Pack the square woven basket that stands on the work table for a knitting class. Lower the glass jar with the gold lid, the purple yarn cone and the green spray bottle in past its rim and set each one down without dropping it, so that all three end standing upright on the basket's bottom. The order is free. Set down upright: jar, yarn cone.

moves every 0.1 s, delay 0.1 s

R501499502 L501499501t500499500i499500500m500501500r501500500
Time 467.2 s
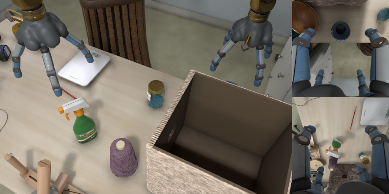C551 R426643391500600500596500529195t500390679i609500679m500609679r391500679e339578448 L584664418500600500404500471195t500610679i610500679m500390679r390500679e540628507

R497495506 L501499501499500499500t500494500i494500500m500506500r506500500
R490490511 L500499501498500498500t500489500i489500500m500512500r512500500
R481484519 L499498501498499498500t500489500i489500500m500511500r512500500
R474481526501501500500 L499498500497499497500t500491500i489500500m500511500r511500500
R470482529 L500498500497499497500t500494500i489500500m500511500r511500500
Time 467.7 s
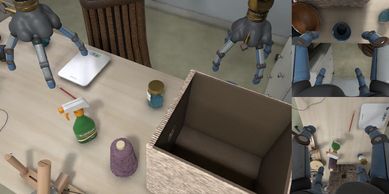C551 R419637399500600500596500528195t500390679i609500679m500609679r391500679e331577455 L584663417504600497405503470172t500596679i596500679m500404679r405500679e539629508

R468485530501500501500e471479521 L500498500497500497500t500495500i489500500m500511500r511500500
R468491530502500501500e469471521 L500499499497500497500t500494500i489500500m500511500r511500500
R468496530e474482527 L500499499498499498500t500493500i489500500m500511500r511500500
R473499527 L500499499498499498500t500492500i489500500m500511500r511500500
R480501521501501501500 L500498500497500497500t500492500i489500500m500511500r511500500
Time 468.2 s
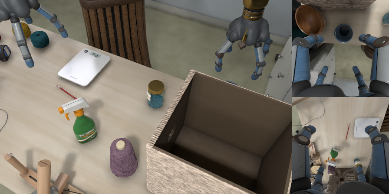C551 R403633413500600501596500528195t500390679i609500679m500609679r391500679e317569468 L583663416508599493405506469147t500587679i580500679m500420679r420500679e538630510

R489501512 L500499501498500498500t500491500i489500500m500511500r511500500
R496500505 Lt500491500i495500500m500505500r505500500
Lt500491500i495500500m500504500r504500500
Lt500491500
Lt500499499i494500499m500506499r506500499
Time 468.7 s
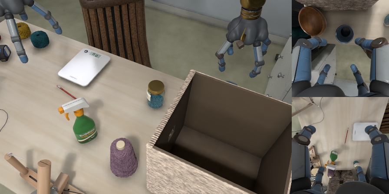C551 R398633417499600502596500527195t500390679i609500679m500609679r391500679e313569475 L583663416510599491405507469122t500573679i569500679m500431679r431500679e537631511

Lt500491499i482500497m500518497r518500497
Lt500498500i498500500m500502500r502500500
R501498503 L501498503t500498500i506500501m500495501r495500501
R502498503 L502499503i510500501
Lr495500500
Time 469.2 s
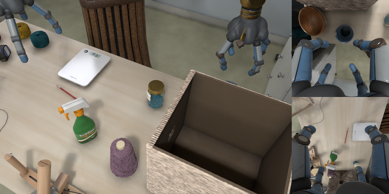C551 R398633418499600502596500527195t500390679i609500679m500609679r391500679e313569475 L583662416510599491405507469112t500568679i565500679m500436679r436500679e537631512

R501499502 L501500502
Lr499500500
hold
L500499501
L500498500
L499498499499500500500
L498497498e506499500
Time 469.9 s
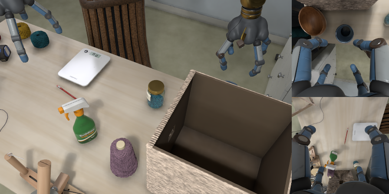C551 R398633418499600502596500527195t500390679i609500679m500609679r391500679e313569475 L583662416510599491405507469115t500568679i568500679m500433679r433500679e537631511

L497496497498499501500e509499500
L496496496e509499500
L495496495498500501500e510498500
L494496495498500501500e511498501
L493496496498499501500e511498502
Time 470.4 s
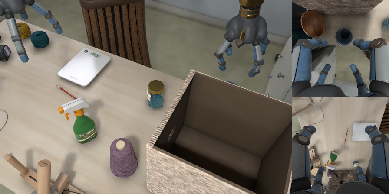C551 R398633418499600502596500527195t500390679i609500679m500609679r391500679e313569475 L581660413510599488406506468115t500568679i568500679m500433679r433500679e541631512

L492498497498499502500e512499502
L491499498e513499503
L490500500499500502500e514499504
L490502501499499502500e513498505
L490504503500499503500e513498505
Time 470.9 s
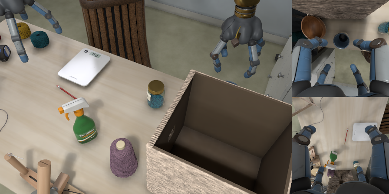C551 R398633418499600502596500527195t500390679i609500679m500609679r391500679e313569475 L576660411508599486406503466115t500568679i568500679m500433679r433500679e548630515

L489505504500499503500e513498505
L489506506500499503500e512499506
L489506507501500503500e511499506
L490507508502500503500e511499505
L492507508502499503500e510499504
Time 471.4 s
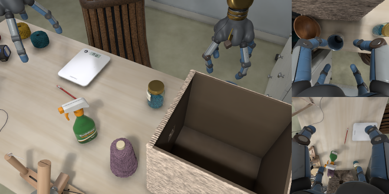C551 R398633418499600502596500527195t500390679i609500679m500609679r391500679e313569475 L569663413504599487406499465115t500568679i568500679m500433679r433500679e553630519

L493507508e508499504
L493505507501500502500e506499504
L495504506501500502500e505498502
L497503505e505498500
hold
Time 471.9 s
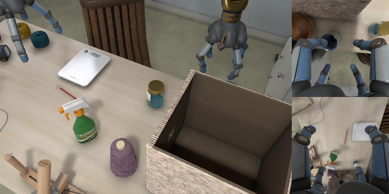C551 R398633418499600502596500527195t500390679i609500679m500609679r391500679e313569475 L565666416501599489407497464115t500568679i568500679m500433679r433500679e557630522

hold
hold
hold
L501500501500499500500
hold
hold
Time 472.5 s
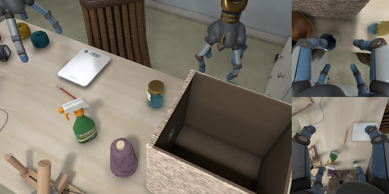C551 R398633418499600502596500527195t500390679i609500679m500609679r391500679e313569475 L564667416501599490407497463115t500568679i568500679m500433679r433500679e557630523

hold
L499499501
L496497499
L490493496500501500500e509494493
L483489493e515491490
L477488493499501500500e516490488
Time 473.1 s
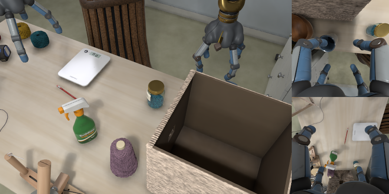C551 R398633418499600502596500527195t500390679i609500679m500609679r391500679e313569475 L561665415501599490407497464115t500568679i568500679m500433679r433500679e558629521

L473488494500502500500e517488488
L471489498e520486487
L471491502502501500500e521485487
L473495507503501500500e520484487
L476498510504501499500e520484488
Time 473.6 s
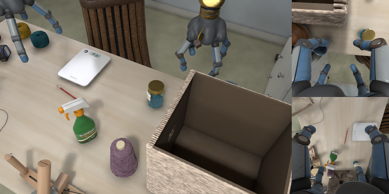C551 R398633418499600502596500527195t500390679i609500679m500609679r391500679e313569475 L545660413502600491406499466115t500568679i568500679m500433679r433500679e568623516

L480501513504500499500e518485490
L485502514504500499500e515487492
L490502512504500499500e511489493
L495502509e507493494
L498501505e504496497
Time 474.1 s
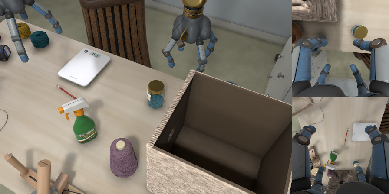C551 R398633418499600502596500527195t500390679i609500679m500609679r391500679e313569475 L536661419506600498406505466115t500568679i568500679m500433679r433500679e577616512

hold
hold
hold
L490508500500501501500
L478518499499502502500
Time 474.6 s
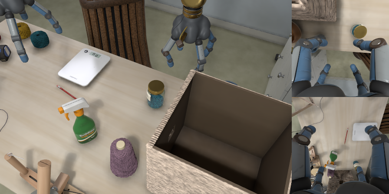C551 R398633418499600502596500527195t500390679i609500679m500609679r391500679e313569475 L535661419505600498406504466115t500568679i568500679m500433679r433500679e578616511

L469526498497503502500
L463530497496503503500e483510500
L460532497496503503500e483509499
L462531497496503503500e482508498
L470525498496503503500
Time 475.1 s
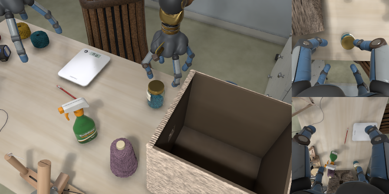C551 R398633418499600502596500527195t500390679i609500679m500609679r391500679e313569475 L514679417500600494404498472115t500568679i568500679m500433679r433500679e567621511

L479517499497502502500
L489508500498501501500
hold
hold
hold
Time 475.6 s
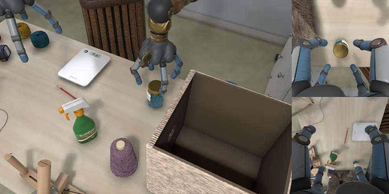C551 R398633418499600502596500527195t500390679i609500679m500609679r391500679e313569475 L508684416498600491404496474115t500568679i568500679m500433679r433500679e564623511

hold
hold
Re500502497 Le502502496
Re500504496 Le503505495
R501498501e500505495 Le502508495
R501497501e500505495 L501498501e502508495
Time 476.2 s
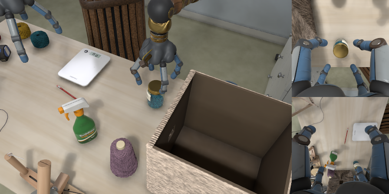C551 R398633418499600502596500527195t500390679i609500679m500609679r391500679e313570475 L508684416498600491404496474115t500568679i568500679m500433679r433500679e564625511

Re500507495 Le502509494
Re500508495 Le502511494
Re500509494 Le503513493
Re500510494 Le503513492
Re500510494 Le503513492
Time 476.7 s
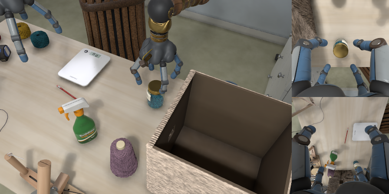C551 R398633418499600502596500527195t500390679i609500679m500609679r391500679e312573473 L508684416498600491404496474115t500568679i568500679m500433679r433500679e566631509

Re500509493 Le503513492
Re500509493 Le503514491
Re500510493 Le503514491
Re500510494 Le502514491
Re501510494 Le502514491
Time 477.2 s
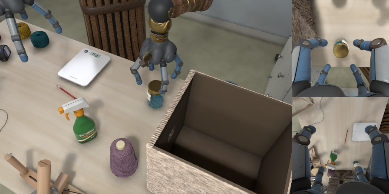C551 R398633418499600502596501527195t500390679i609500679m500609679r391500679e312579471 L508684416498600491404496474115t500568679i568500679m500433679r433500679e567639506

Re501510493 Le502513490
Re501509493 Le502513490
Re501509493 Le502513490
Re501509494 Le502513490
Re501509494 Le502512490
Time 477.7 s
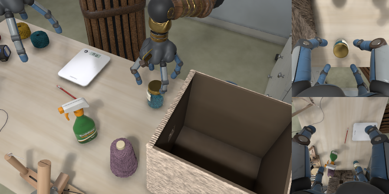C551 R398633418499600502596500527195t500390679i609500679m500609679r391500679e311585468 L508684416498600491404496474115t500568679i568500679m500433679r433500679e569649501

Re501508495 Le502510491
R501500502e501506495 L501500501e501508492
Re501505496 Le501507494
Re501504496 Le500505495
Re501503497 Le500503496
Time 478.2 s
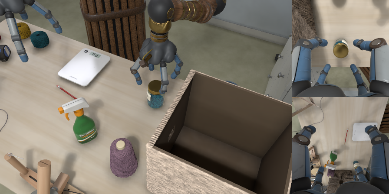C551 R398633418499600502596500527195t500390679i609500679m500609679r391500679e311588466 L508684416498600491404496474115t500568679i568500679m500433679r433500679e570654498

R501500501
hold
hold
hold
L501510502
L501519502
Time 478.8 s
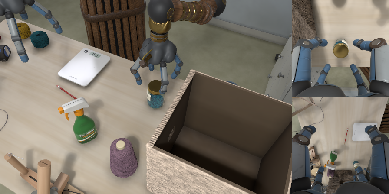C551 R398633418499600502596500527195t500390679i609500679m500609679r391500679e311588466 L508684416498600491404496474115t500568679i568500679m500433679r433500679e569655498

L501518502
L500513502
L500506502499500500500
L501501501
hold
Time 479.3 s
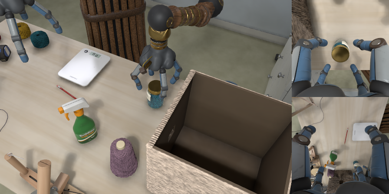C551 R398633418499600502596500527195t500390679i609500679m500609679r391500679e311588466 L508692416498600491404496474115t500568679i568500679m500433679r433500679e568658501

hold
L501512501t500497500i497500500m500503500r503500500e502503502
L500524501t500492500i492500500m500508500r508500500e500507506
L500528501t500488500i488500500m500512500r512500500e497508508
L501524501t500488500i488500500m500512500r512500500e496506508
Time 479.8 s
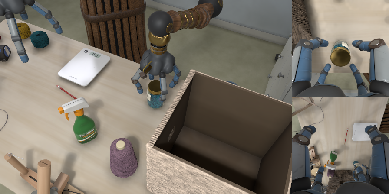C551 R398633418499600502596500527195t500390679i609500679m500609679r391500679e311588466 L508699416498600491404496474105t500562679i563500679m500438679r437500679e569659502

L501516502t500488500i488500500m500512500r512500500e498504506
L501508502t500488500i488500500m500513500r512500500
Lt500489500i488500500m500513500r512500500
L500500501t500489500i488500500m500512500r512500500
Lt500502500i495500500m500501500r501500500
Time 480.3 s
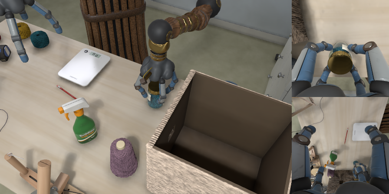C551 R398633418499600502596500527195t500390679i609500679m500609679r391500679e311588466 L508705416498600491404496474069t500545680i545500679m500456680r455500680e567661505

Lt500491496i488500495m500514494r513500495
Lt500482492i475500489m500527488r526500489
L500499501t500474489i466500483m500536482r536500483
L500491502
L501480502
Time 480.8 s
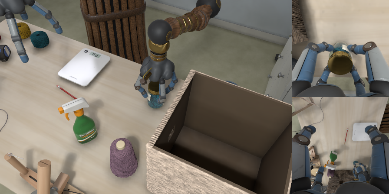C551 R398633418499600502596500527195t500390679i609500679m500609679r391500679e311588466 L508704416498600491404496474067t500544678i543500678m500457679r456500679e567661505

L501464501e505488486
L502451500e507483479
L503445499e507480475
L502444498e513471471
L503443496e524456466
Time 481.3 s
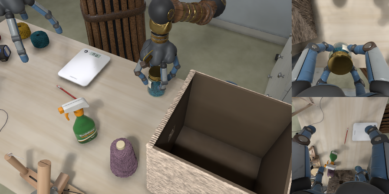C551 R398633418499600502596500527195t500390679i609500679m500609679r391500679e311588466 L508682416498600490404495474067t500544678i543500678m500457679r456500679e570655498

L504444495e531444465
L506445494e526446469
L507446492e513457474
L508446490500499501500e507461476
L509446487e509456477
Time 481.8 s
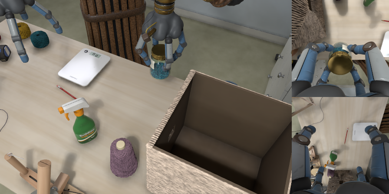C551 R398633418499600502596500527195t500390679i609500679m500609679r391500679e311588466 L511653412498600490404496474067t500544678i543500678m500457679r456500679e582630482

L512448481e508453478
L515452477e507453481
L518458472e511446485
L521464467500499500500e514436488
L525474461e513434492
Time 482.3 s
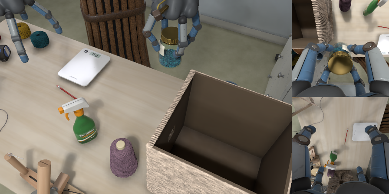C551 R398633418499600502596500527195t500390679i609500679m500609679r391500679e311588466 L518627398498600491404496473067t500544678i543500678m500457679r456500679e587604471

L527484457e507441494
L529491455e497462493
L529496454r535502483e487482489
L529500453499499500500e481490487
L529502454e477491485
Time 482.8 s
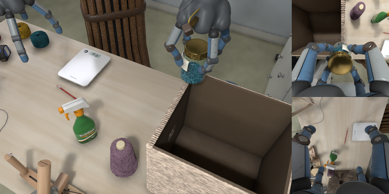C551 R398633418499600502596501527195t500390679i609500679m500609679r391500679e311588466 L533621373498600492404496472067t500544678i543500678m500457679r456500679e588579466

L527508458e475492484
L524518464e475501486
L515524478e483508492
L506526493498499499500e493513497
L502518501e499511501
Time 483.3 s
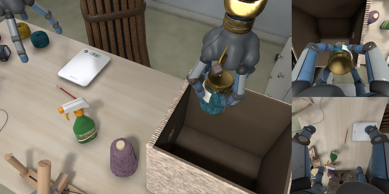C551 R398633417499600502596500527195t500390679i609500679m500609679r391500679e311588466 L544630354498600492404495471067t500544678i543500678m500457678r456500679e576576459

hold
hold
hold
L500513502
L501528502
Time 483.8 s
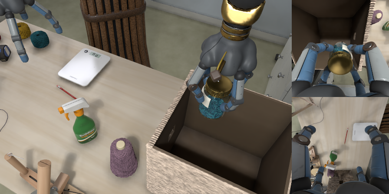C551 R398633418499600502596500527195t500390679i609500679m500609679r391500679e311588466 L544634354498600490405496470067t500544678i543500678m500457678r456500679e577579459

L501542502
L501548502e495524500
L501552502e494524501
L501551502e492525501
L500551502e490526501
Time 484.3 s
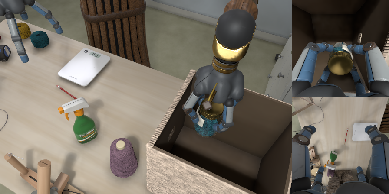C551 R398633418499600502596500527195t500390679i609500679m500609679r391500679e311588466 L544660354498600491405496470067t500544678i543500678m500457678r456500679e576591460

L500551502e488525500
L500551502m499534484e486525500
L500550502e484524500
L500549502e482522499
L501545502e481519498
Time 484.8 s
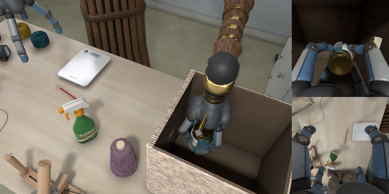C551 R398633418499600502596501527195t500390679i609500679m500609679r391500679e311588466 L544689354498600491405496470067t500544678i543500678m500457679r456500679e571605461

L500532502e483514498
L500519502e488508499
L501510502
L500507502
L500503502
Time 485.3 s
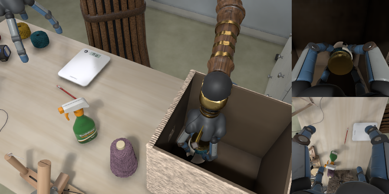C551 R398633418499600502596500527195t500390679i609500679m500609679r391500679e311588466 L544704354498600491405496470067t500544678i543500678m500457678r456500679e565612461

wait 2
Lt500482493i475500490m499527489r527501489
Lt500494498i491500497m500510497r510500497
L500501502t500501500i501500500m500499500r499500500
L500500502t500501500i501500500m500499500r499500500
L500495502t500501500i501500500m500499500r499500500
L500487502t500502500i501500500m500499500r499500500
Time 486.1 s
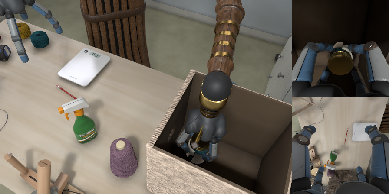C551 R398633418499600502596500527195t500390679i609500679m500609679r391500679e311588466 L544703354498600491405496471071t500546679i545500679m500455679r454500679e565612461

L501471502t500506500i505500500m500494500r494500500
L501457502t500509500i509500500m500489500r490500500e509482498
L501450502t500506500r492500500e510477498
L500447502t500503500m500495500r496500500e508475497
L501446502m500499500e505475495
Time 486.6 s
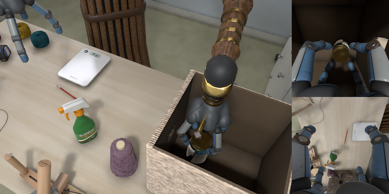C551 R398633418499600502596500527195t500390679i609500679m500609679r391500679e311588466 L544687354499599490405496471089t500554679i553500679m500446679r446500679e572606462

L501446501m500501500e502474494
L501446501e501473495
L500445502e500473495
L497446502e496473493
L491448500e490473490
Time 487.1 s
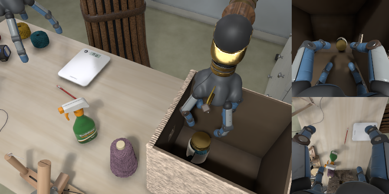C551 R398633418499600502596500527195t500390679i609500679m500609679r391500679e311588466 L544657354498599490405496470090t500555679i555500679m500445679r445500679e577592461

L479454498500501500500e482476486
L467463496e475481485
L456477495498505498500e472486485
L450489494496510497500e472492487
L448497494495512497500e470499487
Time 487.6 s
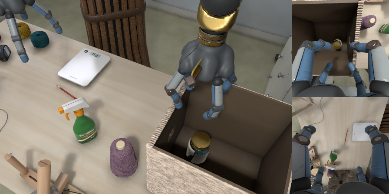C551 R398633418499600502596500527195t500390679i609500679m500609679r391500679e311588466 L529635351499599489403496474090t500555679i555500679m500445679r445500679e570580456

L449500494494512496500e470499488
L449502495494512496500e470498489
L449505495494512496500
L450510494495512496500
L452517495495512496500
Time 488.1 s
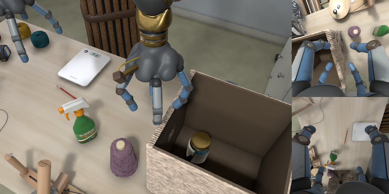C551 R398633418499600502596501527195t500390679i609500679m500609679r391500679e311588466 L497637347503597478400503499090t500555679i555500679m500445679r445500679e551580449

L458527496494512495500e470510494
L466536497494511495500
L477544499495511495500
L488548501495511495500
L496541502496509496500e494521502
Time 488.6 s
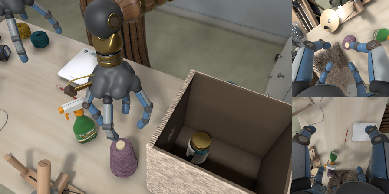C551 R398633418499600502596500527195t500390679i609500679m500609679r391500679e311588466 L478656344507595469403514521090t500555679i555500679m500445679r445500679e539589448

L500529502497507497500e497513502
L502514502
L502504503499501500500
hold
hold
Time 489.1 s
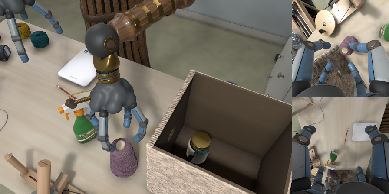C551 R398633418499600502596500527195t500390679i609500679m500609679r391500679e311588466 L477666343508593464406519528090t500555679i555500679m500445679r445500679e540593448

L501513501t500503500i503500500m500497500r497500500
L500525501t500509500i509500500m500492500r492500500
L500525501t500514500i514500500m500486500r487500500
L500516501t500512500i512500500m500487500r488500500
L500508502m500492500
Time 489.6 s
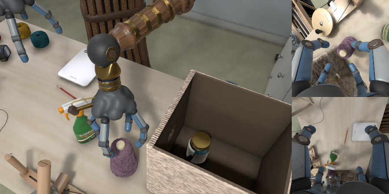C551 R398633418499600502596500527195t500390679i609500679m500609679r391500679e311588466 L477675343508593465406519528106t500564679i563500679m500438679r438500679e538597449

L501501502
hold
L501499502i501500500
L500501502t500497500i497500500m500503500r503500500
L500513502t500491500i491500500m500508500r509500500e491505500
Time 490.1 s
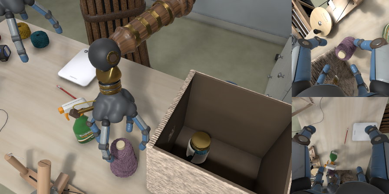C551 R398633418499600502596500527195t500390679i609500679m500609679r391500679e311588466 L477677343508593464406519528120t500570679i570500679m500430679r430500679e538599449

L500526501t500488500i488500500m500512500r512500500e487510501
L500531502t500488500i488500500m500512500r512500500e486514502
L501528502t500488500i488500500m500512500r512500500
L501518502t500488500i488500500m500513500r512500500
L501509503t500488500i488500500m500513500r513500500
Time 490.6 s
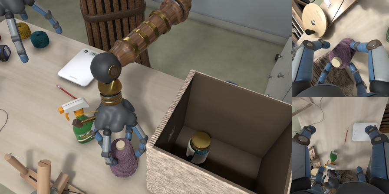C551 R398633418499600502596500527195t500390679i609500679m500609679r391500679e311588466 L477690343508593465406519528090t500555679i555500679m500444679r445500679e534604450

L501502502t500488500i488500500m500513500r513500500
Lt500499499i499500499m500502499r502500499
Lt500492496i486500494m500513494r514501494
L501500500t500483492i473500488m500526488r527501488
Lt500477490i465500484m500534484r536501484
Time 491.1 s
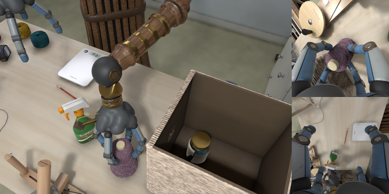C551 R398633418499600502596500527195t500390679i609500679m500609679r391500679e311588466 L477693344508593465406519528071t500545678i547500679m500454679r452499679e533606451

L501497501i466500485
L501491501
L501482501i467500486
L501466502m500532486
L500453503e505478494
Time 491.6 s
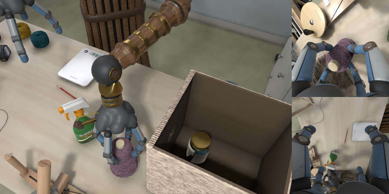C551 R398633417499600502596500527195t500390679i609500679m500609679r391500679e311588466 L477690343508593465406519528068t500544678i545500678m500456678r453500678e535604450

L501447502e505473494
L501446502e504473495
L501446501500502500500e502474495
L501446501500503500500e502474496
L501445502501503500500e499474496
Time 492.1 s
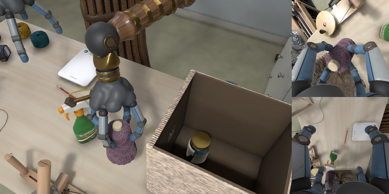C551 R398633418499600502596500527195t500390679i609500679m500609679r391500679e311588466 L477660343508593464407519530068t500544678i545500678m500456678r453500678e542588448

L501446502501503500500e498474497
L502445501500503500500e497474497
L505446501500503500500e497473497
L509447500500503500500e500473499
L515449499500503500500e500475499
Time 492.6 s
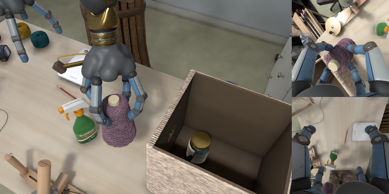C551 R398633418499600502596500527195t500390679i609500679m500609679r391500679e311588466 L478634343506593464408519535068t500544678i545500678m500456678r453500678e544576447

L523453497500502500500e505478502
L530459496500502500500e507481502
L539469493500503500500e512487504
L547481492500503500500e516493505
L551490491500503500500e518498506
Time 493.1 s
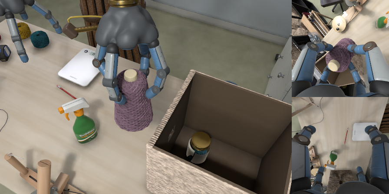C551 R398633418499600502596500527195t500390679i609500679m500609679r391500679e311589466 L494610340504593464411519540068t500544678i545500678m500456678r453500678e553564450

L551496491500503500500e517499505
L551499491499503500500
L551500491499503500500
L551503491500503500500
L551505491500502500500
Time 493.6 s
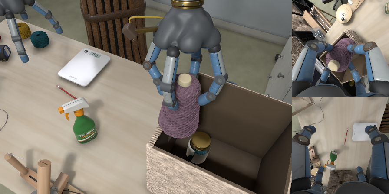C551 R398633418499600502596500527195t500390679i609500679m500609679r391500679e311588466 L523609333501593464413519546068t500544678i545500678m500456678r453500678e564565453

L549512491499502500500e508505504
L544517492499503499500
L530519496
L515519500499501500500
L505511502499501500500
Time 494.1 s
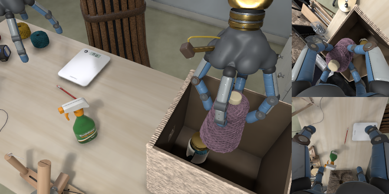C551 R398633418499600502596501527195t500390679i609500679m500609679r391500679e311588466 L544617328500593464415519550068t500544678i545500678m500456678r453500678e568569455

L501502502
hold
hold
hold
hold
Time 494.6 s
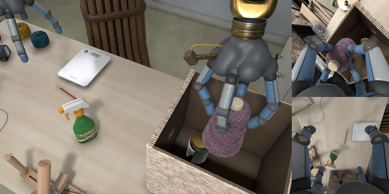C551 R398633418499600502596500527195t500390679i609500679m500609679r391500679e311588466 L545621328499593463416519550068t500544678i545500678m500456678r453500678e569571455

L500512502501500500500
L500527502502500500500
L499541502502500499500e489518496
L500548502502500499500e488521496
L501551502i467501486m499531486r535500485e488527497
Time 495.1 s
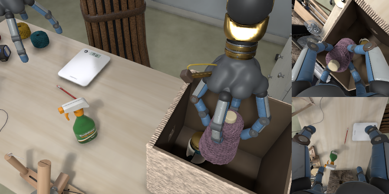C551 R398633418499600502596500527195t500390679i609500679m500609679r391500679e311588466 L544638328500594467416518551068t500544678i545500678m500456678r453500678e567578454

L501551503e490528498
L500551503e489526498
L500551503e486526497
L500551502e483526498
L500551502e480525498
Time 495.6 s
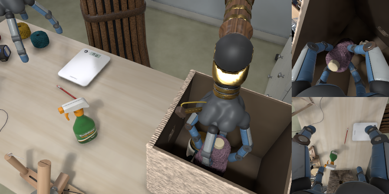C551 R398633418499600502596500527195t500390679i609500679m500609679r391500679e311588466 L544665328500594467416518551068t500544678i545500678m500456678r453500678e564590455

L500550503e478523497
L500545503
L501532503
L501519503
L501510503
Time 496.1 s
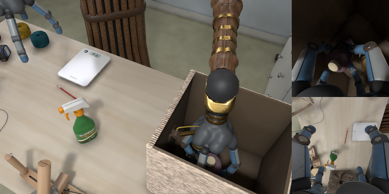C551 R398633417499600502596500527195t500390679i609500679m500609679r391500679e311588466 L544689328500594467416518551068t500544678i545500678m500456678r453500678e555602454

L500507504
hold
hold
hold
L500504502t500489496i483501495m500517495r519500494
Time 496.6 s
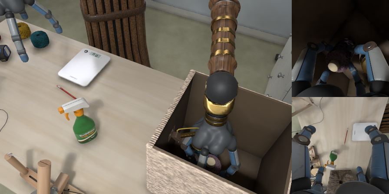C551 R398633418499600502596500527195t500390679i609500679m500609679r391500679e311588466 L544691328500594466416518551068t500544678i545500678m500456678r453500678e554604454

Lt500500501i499500500m500501500r501500500
L500503503t500501500i501500500m500499500r499500500
Lt500501500i501500500m500499500r499500500
Lt500502500i501500500m500499500r499500500
Lt500503500i502500500m500498500r498500500
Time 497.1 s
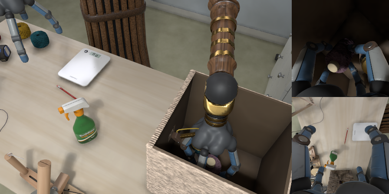C551 R398633418499600502596500527195t500390679i609500679m500609679r391500679e311589466 L544692328500594467416518551073t500546678i548500678m500453678r450500678e553604454

L500500503t500510500i509500500m500490500r491500500
Lt500510500m500489500r490500500
Lm500493500r493500500
Lr499500500
hold
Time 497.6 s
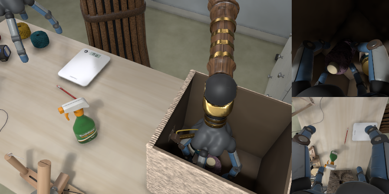C551 R398633418499600502596500527195t500390679i609500679m500609679r391500679e311588466 L544692328500594467416518551094t500557678i556500678m500443679r441500679e553604454

L501497503i501500500
L500494503
L500488503
L500478503
L501465503500499501500
L500454503501498501500e507478498
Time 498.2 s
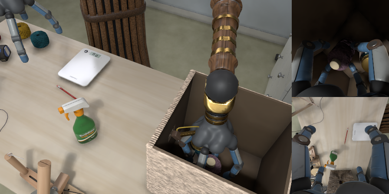C551 R398633418499600502596500527195t500390679i609500679m500609679r391500679e311588466 L544687328500594466416518551094t500557678i557500678m500443679r442500679e556603454

L498449503501498501500e505474496
L496446504501498502500e504474496
L494446505501497502500e502476496
L491447507502497502500e499475496
L485449509502497502500e497475495
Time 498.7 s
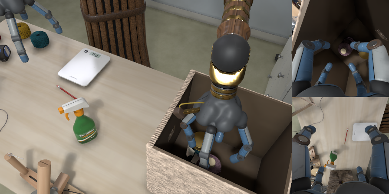C551 R398633418499600502596500527195t500390679i609500679m500609679r391500679e311588466 L543660329500594467413516547094t500557678i557500678m500443679r442500679e565590455

L479452510501497502500e497477496
L472457513501497502500
L466465517502498502500
L459476520502498502500
L455485521502497502500e489495495
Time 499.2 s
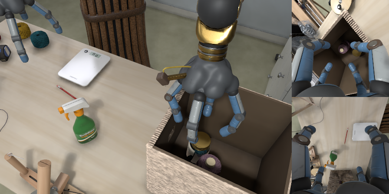C551 R398633418499600502596500527195t500390679i609500679m500609679r391500679e311588466 L529636335499595469411513543094t500557678i557500678m500443679r442500679e567579455

L452493522502497502500e487496494
L451498523502497502500
L451500523
L452499523501498501500
L452500523501497502500e481501493
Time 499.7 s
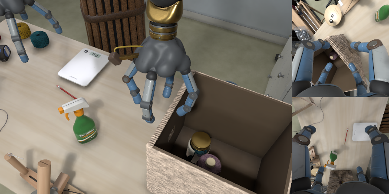C551 R398633418499600502596500527195t500390679i609500679m500609679r391500679e311589466 L503632346498596471408510538094t500557678i557500678m500443679r442500679e563578453

L452499523502497502500
L453499522502497502500
L452500523501498502500
L453500523501498501500e474500493
L453500522501497501500
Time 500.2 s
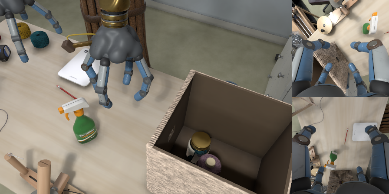C551 R398633418499600502596500527195t500390679i609500679m500609679r391500679e311589466 L476633358497596473406506533094t500557678i557500678m500443679r442500679e553580449

L453502522501497502500
L454508522501498502500
L455514522501498502500e469508495
L460523520502497501500e470510497
L468533516501497501500e475517499
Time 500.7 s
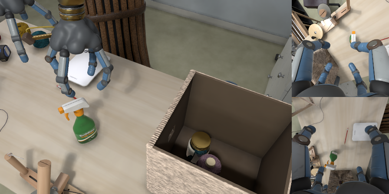C551 R398633418499600502596500527195t500390679i609500679m500609679r391500679e311588466 L449636369496597475404503528094t500557678i557500678m500443679r442500679e538582447

L479535511501498502500e484521501
L491530506e490518501
L498520503500499501500
hold
L501500502
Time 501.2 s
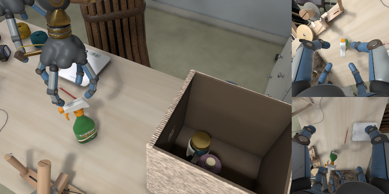C551 R398633418499600502596500527195t500390679i609500679m500609679r391500679e311588466 L439653374495597476403501524094t500557678i557500678m500443679r442500679e531590447

hold
hold
L501508501t500496500i496500500m500504500r504500500
L501517501
L501518501500501500500m500504500r504500500
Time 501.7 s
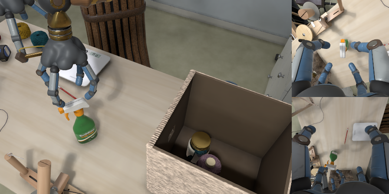C551 R398633418499600502596500527195t500390679i609500679m500609679r391500679e311588466 L439655374495597476403501524093t500557678i556500678m500444679r443500679e531591447

L500512501t500496501i496500501m500504501r504500501
L500505502m500504501r504500501
Lt500500501i500500501m501500500r501500500
Lt500494498i491500498m500509497r509500497
Lt500498500i498500500m500501500r502500500
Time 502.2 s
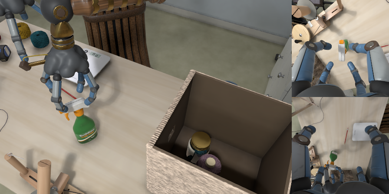C551 R398633418499600502596500527195t500390679i609500679m500609679r391500679e311588466 L439661374495597476403501525082t500551679i551500679m500449679r449500679e531595448

L501501501t500497500i498500500m500502500r502500500
L501512501t500494501i495500501m500505501r505500501e497504501
L501523502t500488500i489500500m500511500r511500500e496510502
L501522502t500488500i488500500m500511500r511500500e497511503
L501515502t500487500i487500500m500512500r512500500
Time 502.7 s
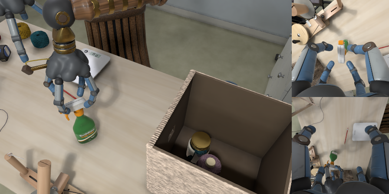C551 R398633418499600502596500527195t500390679i609500679m500609679r391500679e311588466 L439666374495597476403501525065t500542679i543500679m500457679r457500679e530597448

L501506501499499500500t500488500i488500500m500512500r512500500
L501501502t500488500i487500500m500512500r512500500
Lt500494500i488500500m500512500r513500500
Lt500496497i492501496m500506497r506500497
Lt500487491i480502487m499518488r517499488
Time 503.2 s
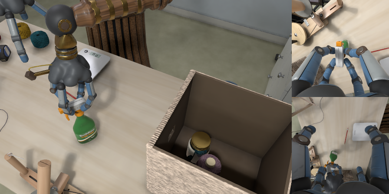C551 R398633418499600502596500527195t500390679i609500679m500609679r391500679e311588466 L439670374495597476403501524035t500527680i529498681m501472680r472501680e530599448

Lt500478486i469503478m498528480r528497480
Lt500478487i469504479m498529481r529496481
L501496501i472509482m496525484r525492485
L501489502i474513484m495524486r521488488
L500478502i475514485r520486488
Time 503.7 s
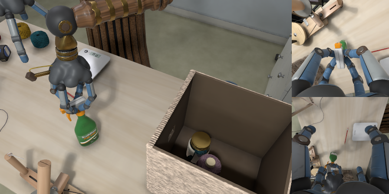C551 R398633417499600502596500527195t500390679i609500679m500609679r391500679e311588466 L439671374495597476403501524025t500523677i522493675m503478675r479507674e530599448

L501463502i475515485r520485488e499481496
L502450502i475516484r520484488e499475495
L504443501i474517484m494524486r520483488e499472495
L506443500i474518484r520483488e499473496
L509444500500498500500i474519483m493524485r520482487e501472497
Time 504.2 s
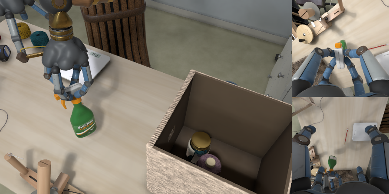C551 R398633418499600502596500527195t500390679i609500679m500609679r391500679e311588466 L440651374495597475403501524025t500523677i523493676m503478675r479507674e532589447

L512445499501496500500i474520483r520481487e499470497
L517445498501494500500e500472498
L520447497500494500500t501480488i474522483m492524486r520479487e503472499
L524449496500494499500e505472501
L528451495500494499500t501481488i474522482m490524486r520478487e505474501
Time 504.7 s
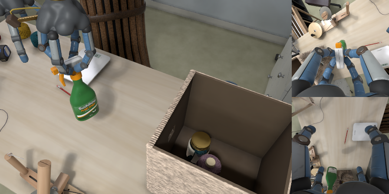C551 R398633418499600502596500527195t500390679i609500679m500609679r391500679e311588466 L447622372496597476401500517025t500523677i523494676m504478675r479506675e536574446

L533455494500494500500e511477503
L537460493500494500500e513480504
L541465491500494499500e514482505
L544467491500494499500t501480488m489524485r520478486e516483506
L547473491500494499500e517487506
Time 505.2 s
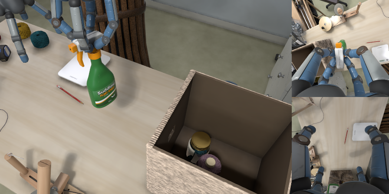C551 R398633418499600502596500527195t500390679i609500679m500609679r391500679e311588466 L466599367499597476400500505025t500523677i523495676m504478676r479506675e544562448

L549478490500494499500t501480488m488524485e518490507
L551482489500494500500t501480488m487524485e519491507
L552487489500494500500t501480488e517494506
L553490489499494499500t502480488e517496506
L552492489499494499500t502480487m486524485e516496506
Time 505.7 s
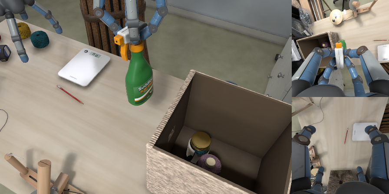C551 R398633418499600502596500527195t500390679i609500679m500609679r391500679e311588466 L496589360502597476400500493025t500523677i523495676m504478675r479506675e559556453

L552494490500494499500t502480488e515496507
L553497490500494499500t502480487e513498507
L553497489499494500500t502480487e511499504
L553497489499494500500t502480487m485524484e509498503
L553498489500494499500t502480487e505496503
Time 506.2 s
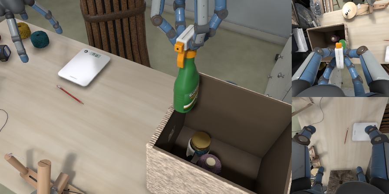C551 R398633418499600502596500527195t500390679i609500679m500609679r391500679e311588466 L522588353504597476402500483025t500523677i523494676m504478675r479506675e567555456

L553499489500494499500t502480487e502497503
L552499489499494499500t502480488m484524485e502497503
L552502490499494499500t502480488e500499501
L551508490499494499500t502479487e498501499
L546516491499495499500t502479487m483524485e497505498
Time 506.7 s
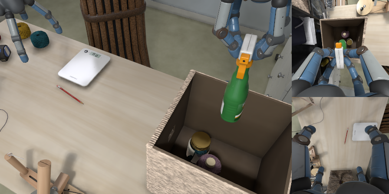C551 R398633418499600502596500527195t500390679i609500679m500609679r391500679e311588466 L552589345507597477404500472025t500523677i523494676m503478675r479506675e571554458

L532520494499496499500t502479487e497508497
L516520498499497499500t502479487e498511497
L505511501499498499500t502479487e497507497
Lt502479487
Lt503479487m482524485
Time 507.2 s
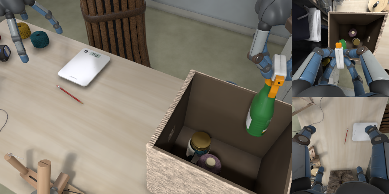C551 R398633417499600502596500527195t500390679i609500679m500609679r391500679e311588466 L567599342509597478406501465025t500523677i523494676m503478676r479506675e573558458

Lt503479487
Lt503479486m482524484
Lt503479487i474522483
L501505502501500501500t503479487m481524484
L500518502502500502500t503479487
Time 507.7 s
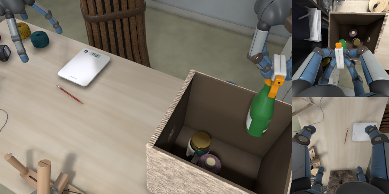C551 R398633418499600502596500527195t500390679i609500679m500609679r391500679e311588466 L567599342509597478406501465025t500523677i523494676m503477676r479506675e573558458

L500533502503500503500t503479487
L500544502504500503500t503479486
L501550502503500502500t503479486m481524484e492524494
L500551503t503479486e497526498
Re502500497 L501550503500500500500t503479486e500529499
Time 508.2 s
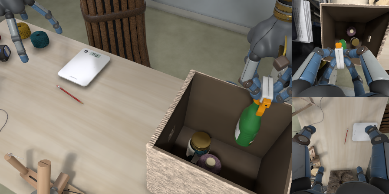C551 R398633417499600502596500527195t500390679i609500679m500609679r391500679e311588466 L566619341505598483406499465025t500523676i523494676m503477676r479506675e572568457

L500550503t503479486e497528500
L500549503t503479486e495525499
L501552504t503479486e493529499
L501549502t503479486e490526498
L500548502t503479486e488523497
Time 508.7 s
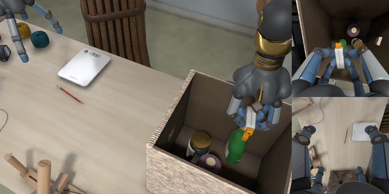C551 R398633418499600502596500527195t500390679i609500679m500609679r391500679e311588466 L566649342505599484406499465025t500523676i523494676m502477676r479506675e573584458

L500539503t503479486e488519497
L500524503t503478486e490511497
L500513503t503478486
L500508503t503478486
L500504502t503478486
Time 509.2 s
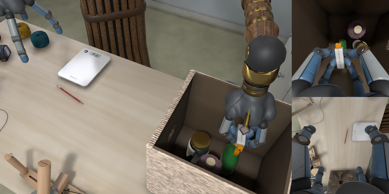C551 R398633418499600502596500527195t500390679i609500679m500609679r391500679e311588466 L566669342505599484407499465025t500523676i523494676m502477676r479506675e571594458

Lt503478486
Lt503478486
Lt503478486
L501501503t503478486
Lt503478486
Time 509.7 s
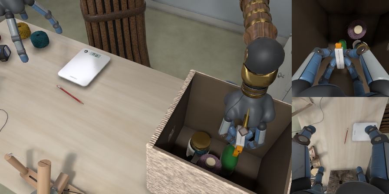C551 R398633418499600502596500527195t500390679i609500679m500609679r391500679e311588466 L566669341505599484406499465025t500523676i523494676m503477676r479506675e570594458

Lt503478486
L500502502t502489494i485506493m491514493r512494494
Lt500501500i499500500m500501500r501500500
L500501503i501500500m500499500r499500500
L501500503t500501500i502501500m500498500r498498500
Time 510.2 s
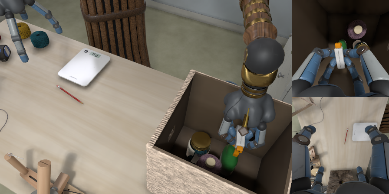C551 R398633418499600502596500527195t500390679i609500679m500609679r391500679e311588466 L566669341505598483406499465027t500524677i523492676m504477676r479508675e570594458

Lt500501500i502502500m499498500r497498500
L500499502t500503500i502502500m499497500r496498500
L500495502t500511501i511505501m497489501r487496502
L500490503t500519501i520505502m497481502r478495503
L500479503t500520501i527507502m498479502r477495503
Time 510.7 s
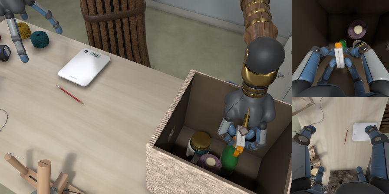C551 R398633418499600502596500527195t500390679i609500679m500609679r391500679e311588466 L566668341505599484406499465043t500532678i531495677m502469677r469504676e570594458

L500467503t500514501i525506501m499484502
L500457504i516504500
L499452507i501500501e504475498
L497449509i494499500
L495449512i493499500
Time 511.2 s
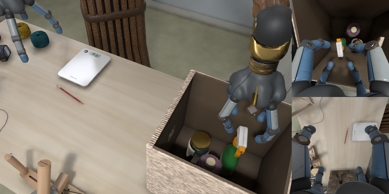C551 R398633418499600502596500527195t500390679i609500679m500609679r391500679e311588466 L565645344505598483406499465080t500550679i555501679m501450679r450500678e577583460

L493452517
L491454522
L487461529501500501500e516486510
L483469535e519489513
L480479541
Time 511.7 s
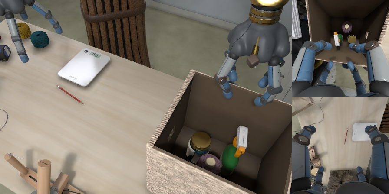C551 R398633418499600502596500527195t500390679i609500679m500609679r391500679e311588466 L560623354505598482406499465080t500550679i551500679m501450679r450500678e585576464

L478489544
L480497540
L484500532e510506509
L490501520
L496500509
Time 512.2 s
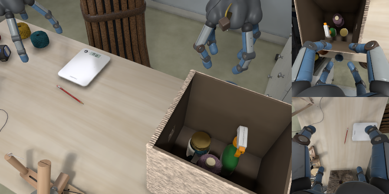C551 R398633418499600502596500527195t500390679i609500679m500609679r391500679e311588466 L549619374505598482406498465080t500550679i551500679m500450679r450500678e596578473

L500500503
hold
hold
hold
hold
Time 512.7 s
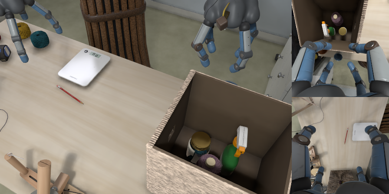C551 R398633418499600502596500527195t500390679i609500679m500609679r391500679e311588466 L549619375505599484406498465080t500550679i551500679m501450679r450500678e597579473

hold
hold
hold
hold
hold
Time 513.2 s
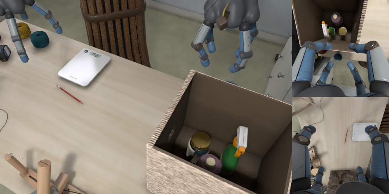C551 R398633418499600502596500527195t500390679i609500679m500609679r391500679e311588466 L549619375504599484406498465080t500550679i551500679m501450679r450500678e597579473

done
